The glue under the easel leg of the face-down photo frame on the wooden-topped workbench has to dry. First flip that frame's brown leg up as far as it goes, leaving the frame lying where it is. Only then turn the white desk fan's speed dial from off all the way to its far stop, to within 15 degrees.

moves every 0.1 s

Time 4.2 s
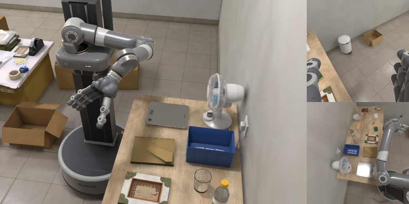C540 R428722495442555440432507573152t500408676i530590678m500590678r470590678e486721626

Rt500501500i500499500m500499500r500499500
R503502500502498499500t500509500i500491500m500491500r500491500
R509505499506496497500t500512500i500488500m500488500r500488500
R515509499509493496500t500511499i500489499m500489499r500489499
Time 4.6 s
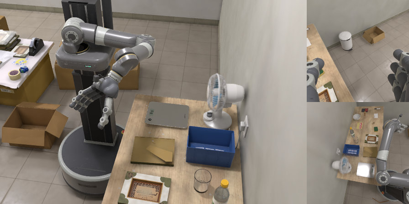C540 R430723495446560441429505570140t500417677i530580679m500580679r470580679e486718626

R520513499512490494500t500508499i500490499m500490499r500490499
R524516499515488493500t500507500i500489500m500489500r500489500
R526517498515487492500t500507500i500488500m500488500r500488500
R527518498515486492500t500507500i500488500m500488500r500488500
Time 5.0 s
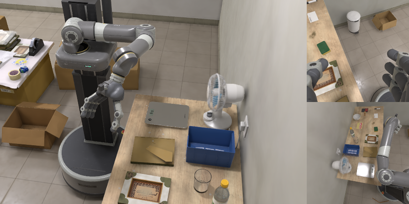C540 R442731494464577448417499556119t500425676i530567678m500567678r470567678e487702624

R527519499514486492500t500507499i500488500m500488500r500488500
R528519500514486491500t500508499i500488500m500488500r500488500
R528520500513485490500t500508499i500488500m500488500r500488500
R529521500512485490500t500509500i500488500m500488500r500488500e491472481
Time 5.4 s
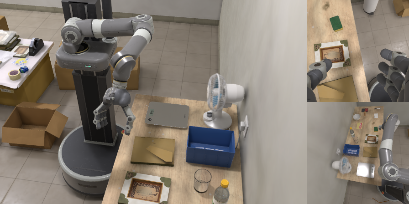C540 R455741494486590459407502536096t500434676i530553678m500553678r470553678e484686619

R530522500512485490500t500510500i500488500m500488500r500488500e491479481
R530523500511484490500t500511500i500488500m500488500r500488500
R530524501511484489500t500511500i500488500m500488500r500488500
R531524502510484488500t500511500i500488500m500488500r500488500
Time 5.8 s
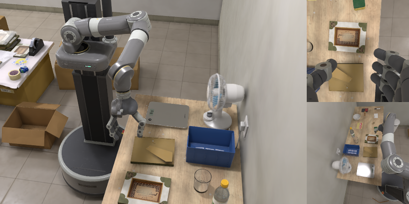C540 R469752494508596475402512514072t500445676i530539678m500539678r470539678e480678610

R532525501509484488500t500512500i500489500m500489500r500489500
R533527502509484488500t500512500i500495500m500495500r500495500e488497472
R533528502508484487500t500512500i500496500m500496500r500496500e488502470
R534529502507484486500t500512500e488505471
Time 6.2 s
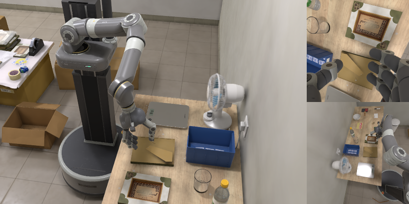C540 R485764495531595492405530492051t500457676i530532678m500532678r470532678e474676598

R534529502506485486500t500508500i500499500m500499500r500499500e487508470
R535530503505485486500t500507499i500495499m500495499r500495499e488515470
R536531503505485485500t500503500i500499500m500499500r500499500e487521469
R536533504504485484500t500506498i500497499m500497499r500497499e486525469
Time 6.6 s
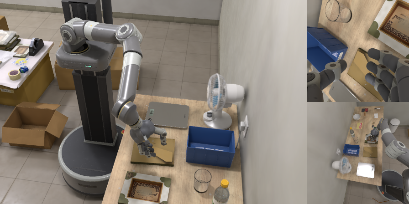C540 R502777496551586508418551474041t500465676i530529678m500529678r470529678e468682585

R536534503503486483500t500516496i500493498m500493498r500493498e485531469
R536533503502487483500t500503500i500500501m500500501r500500501
R534531504502488484500t500499501i500503501m500503501r500503501
R528526503501491487500
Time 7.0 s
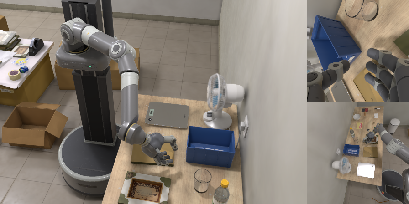C540 R518790497567571523439569461035t500470675i530528678m500528678r470528678e460697572

R519519502500494490500
R510511502500497494500t500498501
R503505501
hold
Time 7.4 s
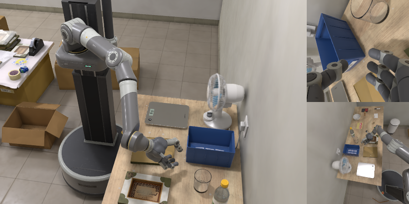C540 R522793498571566526446574459040t500467676i530530678m500530678r470530678e456705567

hold
R500501500
hold
R500503500
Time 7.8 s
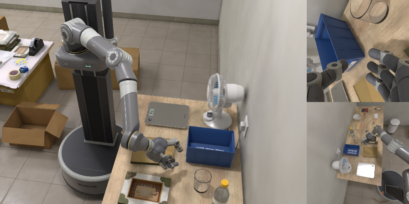C540 R522794498571566526446573459040t500467676i530530678m500530678r470530678e456705567

R500511499
R501520497
R503526496
R503527497
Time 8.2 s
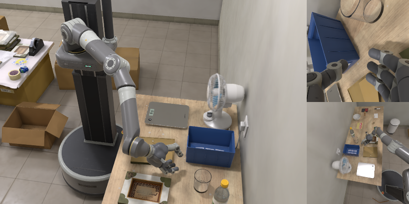C540 R523803497570566526446573459040t500467676i530530678m500530678r470530678e453712565

R501522499
R501515502499500500500e499513500
R501509504e504507503
R501505505
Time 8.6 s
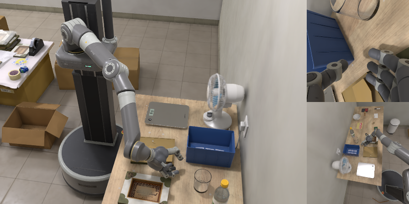C540 R524809498570566526446573458040t500467676i530530678m500530678r470530678e451719565

R499502505
R500499505
R501498505r500501500
R501496505
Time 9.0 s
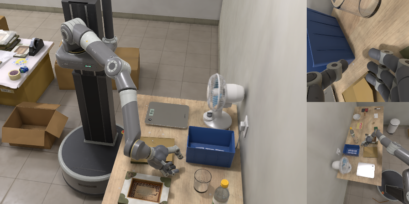C540 R524809500570566525446573458040t500467676i530530678m500530678r470530678e454716566

R500494504
R499491504500500499500
R498485504499500498500
R497480505
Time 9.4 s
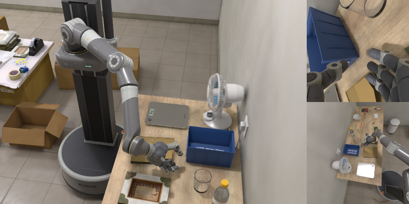C540 R524804501572565524447574458040t500467676i530530678m500530678r470531678e457711568

R495477506499499499500
R494477507499499498500
R492477507499500498500e508476510
R492477508499500499500e508477511
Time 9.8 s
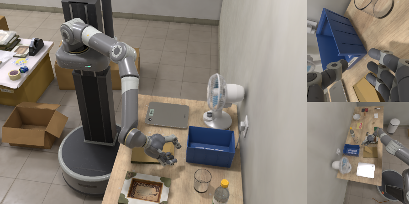C540 R521794504573564523449574456040t500467676i530530678m500530678r470531678e461700572

R491479509499499499500e505478508
R491481509499499499500e504479508
R491485507499499499500
R493488506
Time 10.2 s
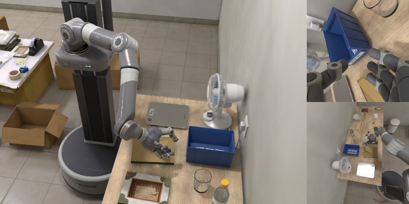C540 R517786508574563522450574454040t500467676i530530678m500530678r470531678e463690576

R495491505500500499500
R497494503
hold
hold
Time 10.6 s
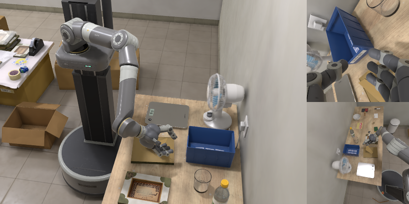C540 R516784509575563522451574454040t500467676i530530678m500530678r470531678e463687577

R499500500
R498499502
R498498503
R499498502
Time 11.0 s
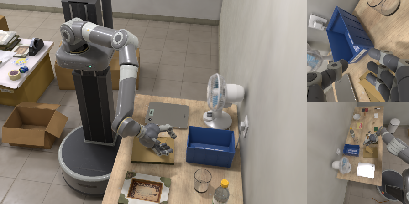C540 R516783510575563522451574454040t500467676i530530678m500530678r470531678e464686577

R499498501
R499499501
hold
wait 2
Rt500497501i500505501m500503501r500504501
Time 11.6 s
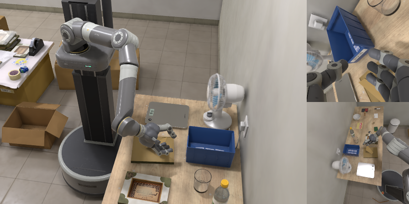C540 R515783510575563522451574454040t500467676i530530678m500530678r470531678e464685578

Rt500483505i500521504m500518504r500521503
Rt500461506i500558500m500538505r500553502
Rt500446500i500574489m500547501r500579485
Rt500452495i500567480m500545496r500572476
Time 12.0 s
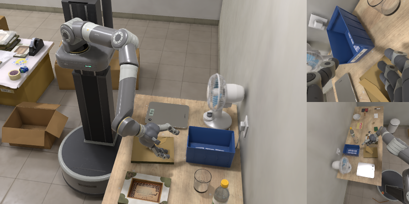C540 R515783510575563522451574454102t500437683i530579681m500563684r470578681e464685578

Rt500471493i500543478
Rt500486495i500522485m500514496r500518487
Rt500495498i500511491r500508494
hold
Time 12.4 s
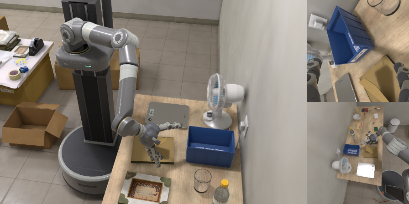C540 R515783510575563522451574454152t500409676i530622659m500590678r470622659e464685578

Re497497497
Re491490493
Re486485489
R499499500e484484488
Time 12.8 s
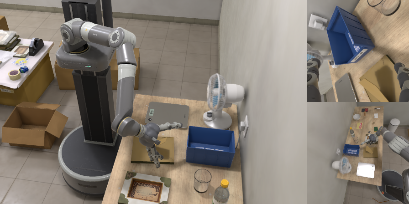C540 R515783510575563522451574454152t500407676i530624657m500590678r470625657e460682575

Re483485488
Re482487487
Re482488487
Re482489488
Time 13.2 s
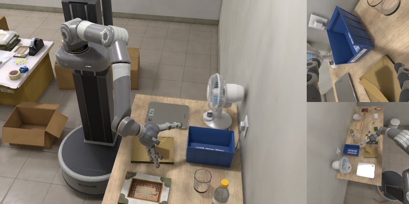C540 R515783510575563522451574454152t500407676i530624657m500590678r470625657e452676570

Re481491487
Re481492488
Re481493488
Re483495490
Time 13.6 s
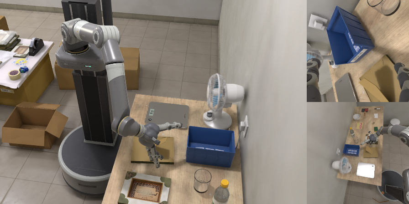C540 R515783510575563522451574454152t500407676i530624657m500590678r470625657e443672564

hold
hold
hold
hold
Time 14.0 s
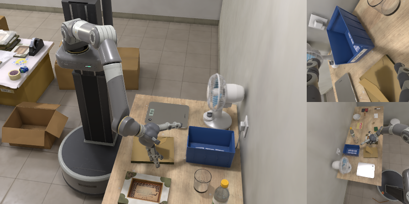C540 R515783510575563522451574454152t500407676i530624657m500590678r470625657e441671563

hold
R503496502498499504500t500506500m500494500
R506492505496498508500t500512500m500488500
R510488510494497511500t500511500m500488500
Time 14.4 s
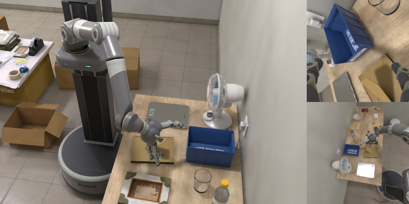C540 R517781512569569521446568451143t500415677i530624657m500582679r470625657e444669566

R511486513492496513500t500510499m500489499
R512486516490496515500t500508499m500489499
R513488518489496515500t500507500m500489500
R514489521487496514500t500506500m500488500
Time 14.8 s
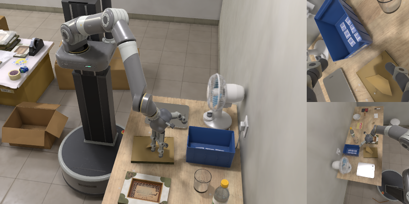C540 R522776518551585513437547438121t500424676i530624657m500568678r470625657e454659580

R514491524486496513500t500507500m500487501
R514492527485496512500t500507499m500488500
R514494530485496511500t500508499m500488500
R515497532484496509500t500508500m500488500
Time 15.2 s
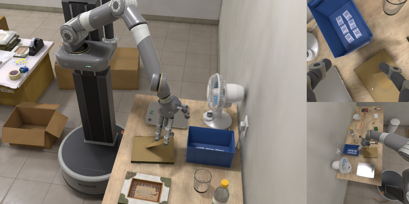C540 R528773530535593495435521427099t500432676i530624657m500554678r470625657e463652600

R515499534483496507500t500509500m500488500
R515502537482497505500t500510500m500488500
R515504539481496503500t500510500m500488500e513498561
R515506541481496501500t500510500m500488500e510501558
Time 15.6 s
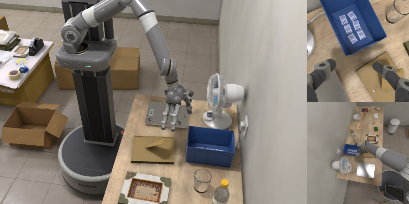C540 R536773545530591472439496421075t500442676i530624657m500540678r470625657e469649624

R515509542482496499500t500510500m500489500e506501550
R515511540483495496500t500510500m500495500e501499534
R513514538484494493500t500512500m500496500
R511514533487494492500t500512500m500498500
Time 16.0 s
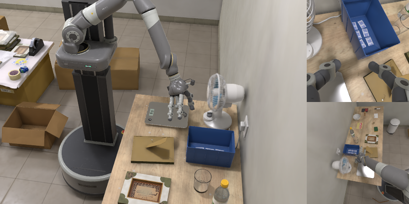C540 R543778562539579453445480419056t500454676i530624657m500532678r470625657e470648638

R510512528490494492500t500512500
R513513528492493490500t500512500
R515516529492491487500t500504499i500499501m500491498r500499501
R515518528494488486500t500501500i500501500m500499500r500499500
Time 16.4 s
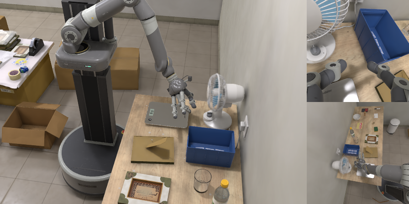C540 R548784573553567449449476417043t500464676i530624657m500530678r470625657e470649629

R516518525497487486500t500505499i500500501m500494499
R515519520499485487500t500503500i500500499m500504501r500500499
R515519516501484488500t500503500
R514518511503483490500i500501499
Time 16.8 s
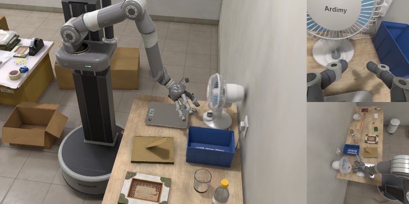C540 R557792583577553463467483407040t500467676i530624657m500529678r470624657e474660616

R514517508504482493500r500500501e501524464
R513515504504481496500r500500501e498521466
R512513501504481498500r500500501e495519466
R511512499505481499500e493517466
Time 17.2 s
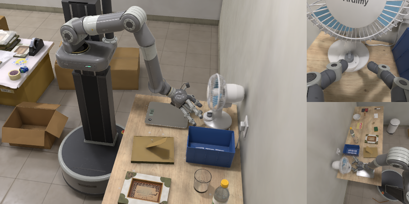C540 R563798586586549489492490401041t500467676i530625657m500530678r470625657e474669602

R510511497505480501500e492517468
R510510495504480502500e494515477
R509509494503481503500r500501499e496517481
R508508495503483504500e493517477
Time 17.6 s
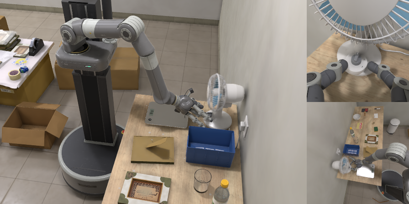C540 R568802587584551517521497402041t500467676i530625657m500531678r470624658e471676592

R508507493503484503500
R505506493502487503500
R503504495501491502500
R502502497501495501500
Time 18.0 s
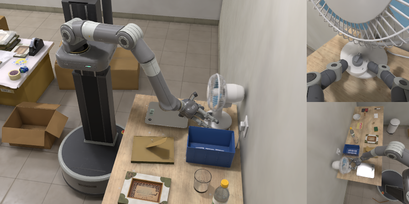C540 R571804585579552533538501407041t500467676i530625657m500531678r470623658e469683586

hold
hold
hold
R505503502
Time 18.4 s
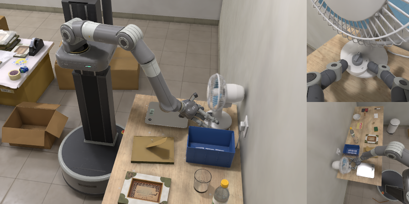C540 R571805585578553533538502408041t500467676i530625657m500531678r470623658e469684585

R511508504
R515511507
R516512507
R512509505500501500500
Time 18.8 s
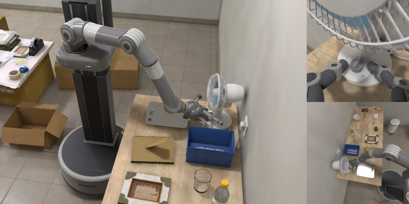C540 R577809588578553533538502408041t500467676i530625657m500531678r470623658e472690587

R507507503
R504503501
R501501501
hold
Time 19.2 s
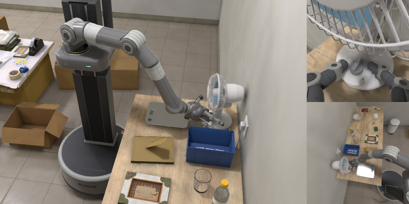C540 R579811588578553533538502407041t500467676i530625657m500531678r470623658e473693588

hold
Rt500504500m500496500
Rt500511500m500489500
Rt500511500m500489500
Rt500505499i500498502m500492498r500500499
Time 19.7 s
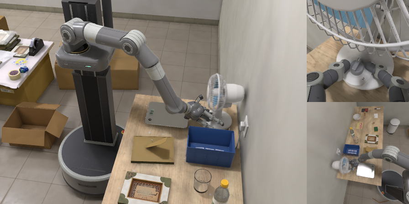C540 R579811588578553533538502407027t500473676i530625657m500523678r470623658e473693588

Rt500509496i500494505m500486494r500497502
Rt500515494i500493506m500476489r500494505
Rt500518493i500492506m500475488r500493505
Rt500519493i500492506m500474489r500494504
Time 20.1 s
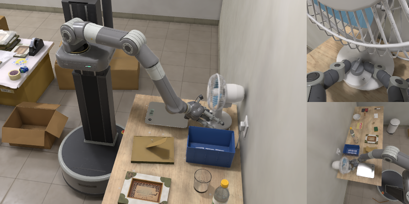C540 R579811588578553533538502407024t500474675i530618662m500521677r470614666e473693588

Ri500492506r500496503
Ri500492505r500499501
Ri500492505
R499499499500501500500i500492505
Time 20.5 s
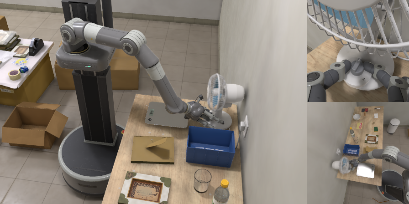C540 R579811588578553533538502407024t500474675i530608669m500521677r470608670e473693588

R499500500500506500500i500492505
R499501500500512500500i500492505r500499500
R499501501500516500500i500492504
R499502502500518500500e507489516
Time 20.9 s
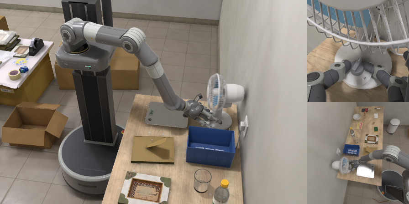C540 R579811589583553521523502403023t500474675i530600674m500521677r470607671e473690589

R499502502500519500500r500496502
R499502503499520501500i500497501r500493504
R499502502500520501500
R499503502500520500500r500494503
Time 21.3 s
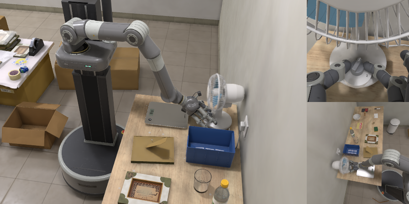C540 R579811589585553496494502400023t500474675i530595676m500520677r470602673e477685599

R499503502499520500500
R499503503499519501500e513499540
R500503503500519501500r500497501
R500503502500520500500
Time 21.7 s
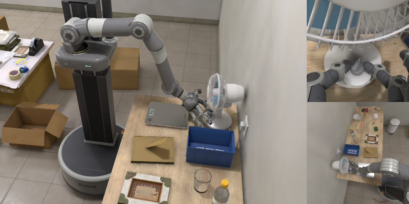C540 R579811590581553475470502405023t500474675i530594676m500521677r470598675e483684614

R500503502500520500500r500497501
R501503502500520501500
R501503502500517501500
R500503502499514500500
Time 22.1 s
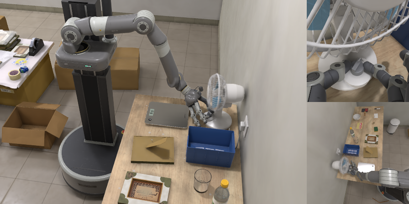C540 R579811590569553451442502419023t500474675i530594676m500520677r470595676e486686629

R500503501499508500500e502507519
hold
R499503500500501500500
hold
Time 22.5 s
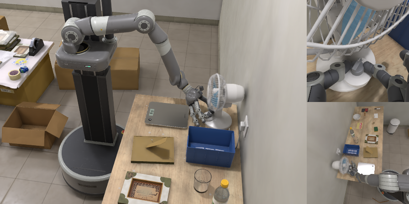C540 R579811590566553446436502423023t500474675i530594676m500521677r470595676e486687634

hold
hold
R500501500t500511496m500484494
R500500500t500502499m500497499
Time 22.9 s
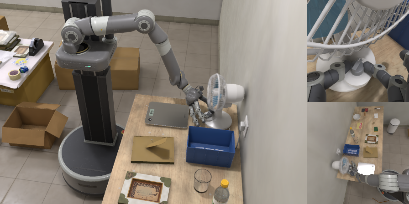C540 R579811590566553446436502423024t500474675i530594676m500521677r470595676e486687634

Rt500499500m500501500
R500499500500499500500t500498500m500502500
R500499499500494500500t500497500m500503500
R499500498500489500500t500495500i500506497m500506500r500505497
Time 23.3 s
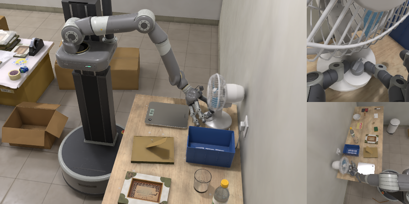C540 R579811590567553447437501422028t500472675i530594676m500523677r470595676e486687632

R499500498500484500500t500494500i500516492m500507500r500516491
R499500498500481500500t500494501i500517491r500520488
R499499498501480500500t500499501i500516490r500520488
R499499498501480499500i500515489m500501501r500513491
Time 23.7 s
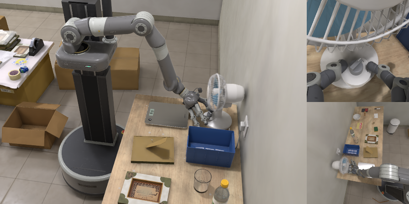C540 R578811589578553467461501408041t500466676i530611668m500530677r470614665e484684619

R500499498501480499500t500502500i500513490r500510492
R500499498501480500500r500506495e489501462
R501499498500480500500i500505496
R500499498500480500500
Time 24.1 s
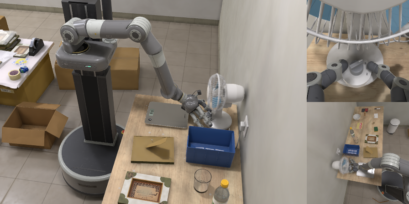C540 R578811589584553488485501401040t500467676i530623659m500530678r470623658e479684603

R500499497501480500500e487507466
R500499497501481500500
R501500498501481499500e491511479
R501499498501480499500
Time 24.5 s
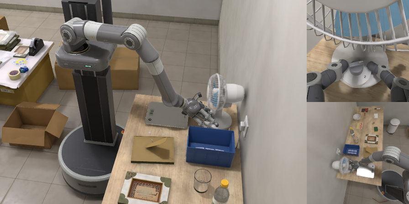C540 R579811588584553515517501401040t500467676i530625657m500530678r470624657e474688592

R500500498500482500500r500500499
R500500497500486501500
R500499499500491500500r500501499
hold
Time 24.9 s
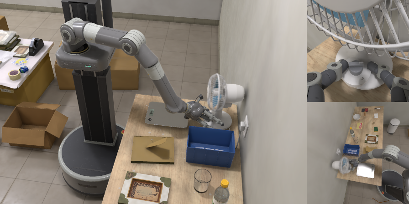C540 R579811588578553532537501407040t500467676i530625657m500530678r470624657e472692588

hold
hold
hold
R500500500
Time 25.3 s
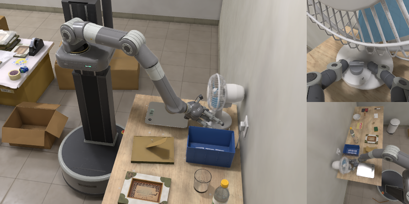C540 R579811588578553532537501407040t500467676i530625657m500530678r470625656e472693588

Rt500503500m500497500
Rt500511500m500489500
Rt500504499m500494498r500499501
Rt500510497i500497503m500485495r500494505
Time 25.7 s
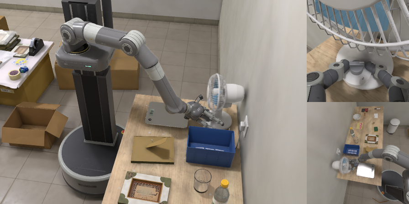C540 R579811588578553533538501407028t500472676i530625657m500523678r470625657e472693588

Rt500515494i500493506m500479490r500493506
Rt500518493i500491508m500475489r500493506
Rt500519493i500492507m500475490r500492506
Ri500492506r500492506
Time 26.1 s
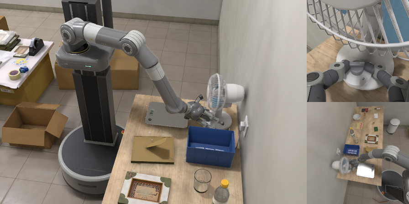C540 R579811588578553533538501407024t500473675i530617664m500521676r470617663e472693588

Rt500518494i500492506r500492506
Rr500492505
Ri500495504r500492505
Ri500497502r500492505
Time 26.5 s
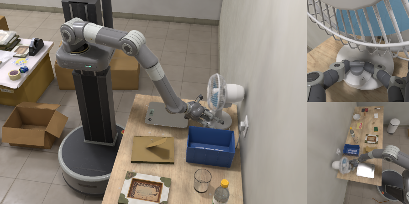C540 R579811588578553532538501407024t500473675i530610669m500521676r470608669e472693588

R500499499500501500500r500492505
R499500500500507500500
R499500501500512500500
R499501502500516500500e504489510
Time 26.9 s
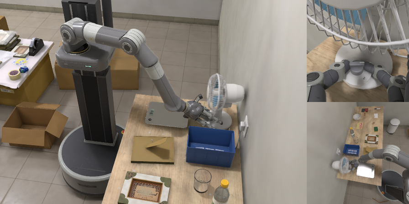C540 R579811588581553525529501404024t500473675i530607671m500521677r470600675e472691588

R499502502500519500500
R499502502500519500500
R499502503500519500500
R500502503500520500500e513493532
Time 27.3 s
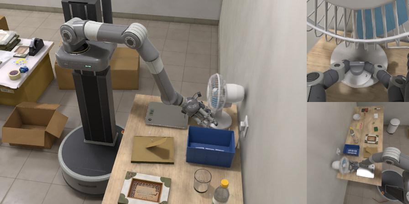C540 R578811589585552502501502400024t500473675i530607671m500521677r470599675e476686595

R500502502500520501500
R500502503500519501500
R500502502500519500500
R500502503500520500500e512501541
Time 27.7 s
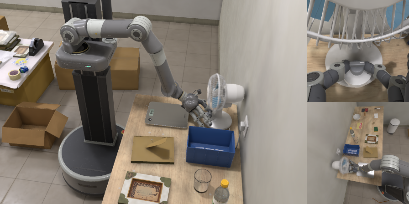C540 R578811590582553478472502404024t500473675i530607671m500521677r470599675e481684610

R501502502500520500500
R501502502500520500500
R501502502500519500500
R501502502499517501500
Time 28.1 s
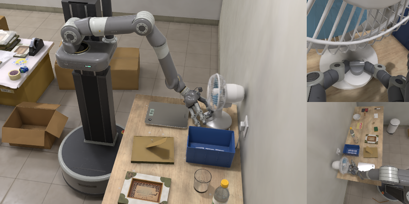C540 R579811590572553455446502416024t500473675i530607671m500521677r470599675e485686626

R501502502499514501500
R501502501500508500500
hold
hold
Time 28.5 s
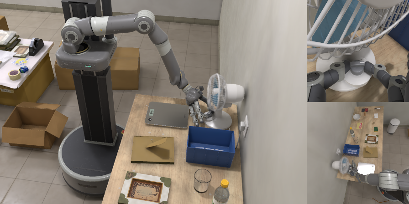C540 R579811590565553446436501423024t500474675i530607671m500521677r470599675e486687632

hold
R500500500t500509497m500487496
R500499500t500499500m500499500
Rt500498500m500501500
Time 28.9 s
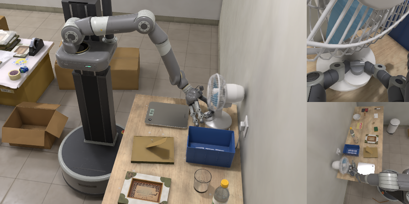C540 R579811590565553446436501423025t500474675i530607671m500521677r470599675e486687632

R499498500t500497500m500502500
R496495503500499500500t500497500m500503500
R491491506500497500500t500497500m500503500
R484485510500496500500t500498500
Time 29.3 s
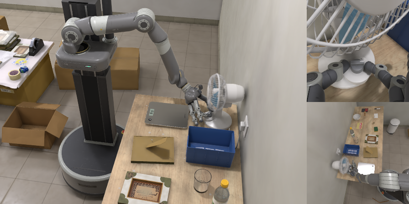C540 R577809592566553447437501422032t500470675i530607671m500525678r470599675e486684632

R480480513500495500500t500499500i500506496m500504500r500508495e493472501
R480473515501493501500i500509493m500504500r500514491e489463500
R482466514502492503500t500499500r500519487e484457496
R484465512502492503500i500505496m500502500r500515489e482458494
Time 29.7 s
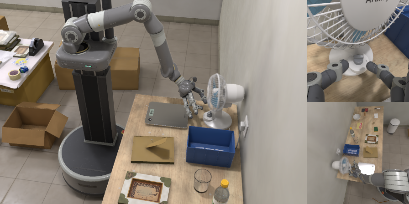C540 R568797598570555455445501416037t500469675i530612667m500529678r470611668e481668632

R487469510502493503500i500506495r500513490
R492477507501495503500i500514488m500501500
R495485505501496502500i500512490r500505496
R497492503i500512490r500502498
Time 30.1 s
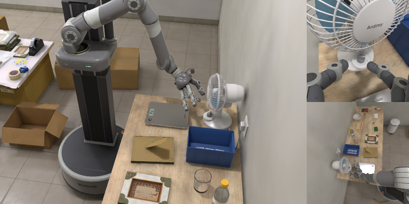C540 R564787602572559462453501412039t500468675i530618663m500530678r470623658e474656630

Ri500508493
Ri500505496r500501499
Ri500501499
hold
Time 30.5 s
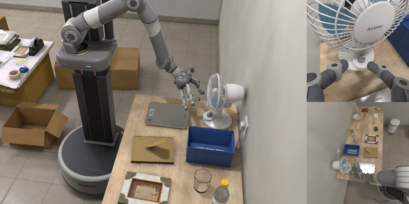C540 R564786602572559463453501412039t500468675i530625657m500530678r470625657e474655629

hold
hold
hold
hold
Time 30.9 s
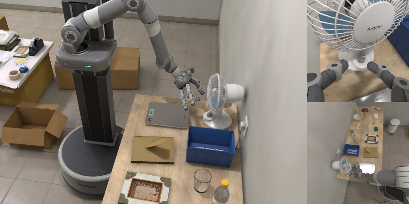C540 R564786602572559463453501412039t500468675i530625657m500530678r470625657e474655629

hold
hold
hold
hold
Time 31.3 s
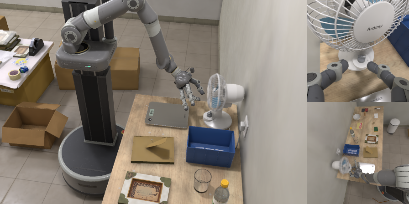C540 R564786602572559463453501412039t500468675i530625657m500530678r470625657e474655629

hold
hold
hold
hold
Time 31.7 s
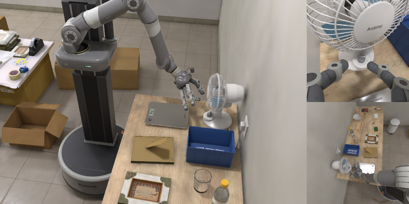C540 R564786602572559463453501412039t500468675i530625657m500530678r470625657e474655629

hold
hold
hold
hold
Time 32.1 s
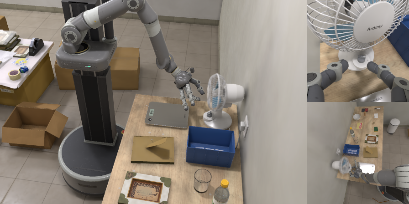C540 R564786602572559463453501412039t500468675i530625657m500530678r470625657e474655629

done
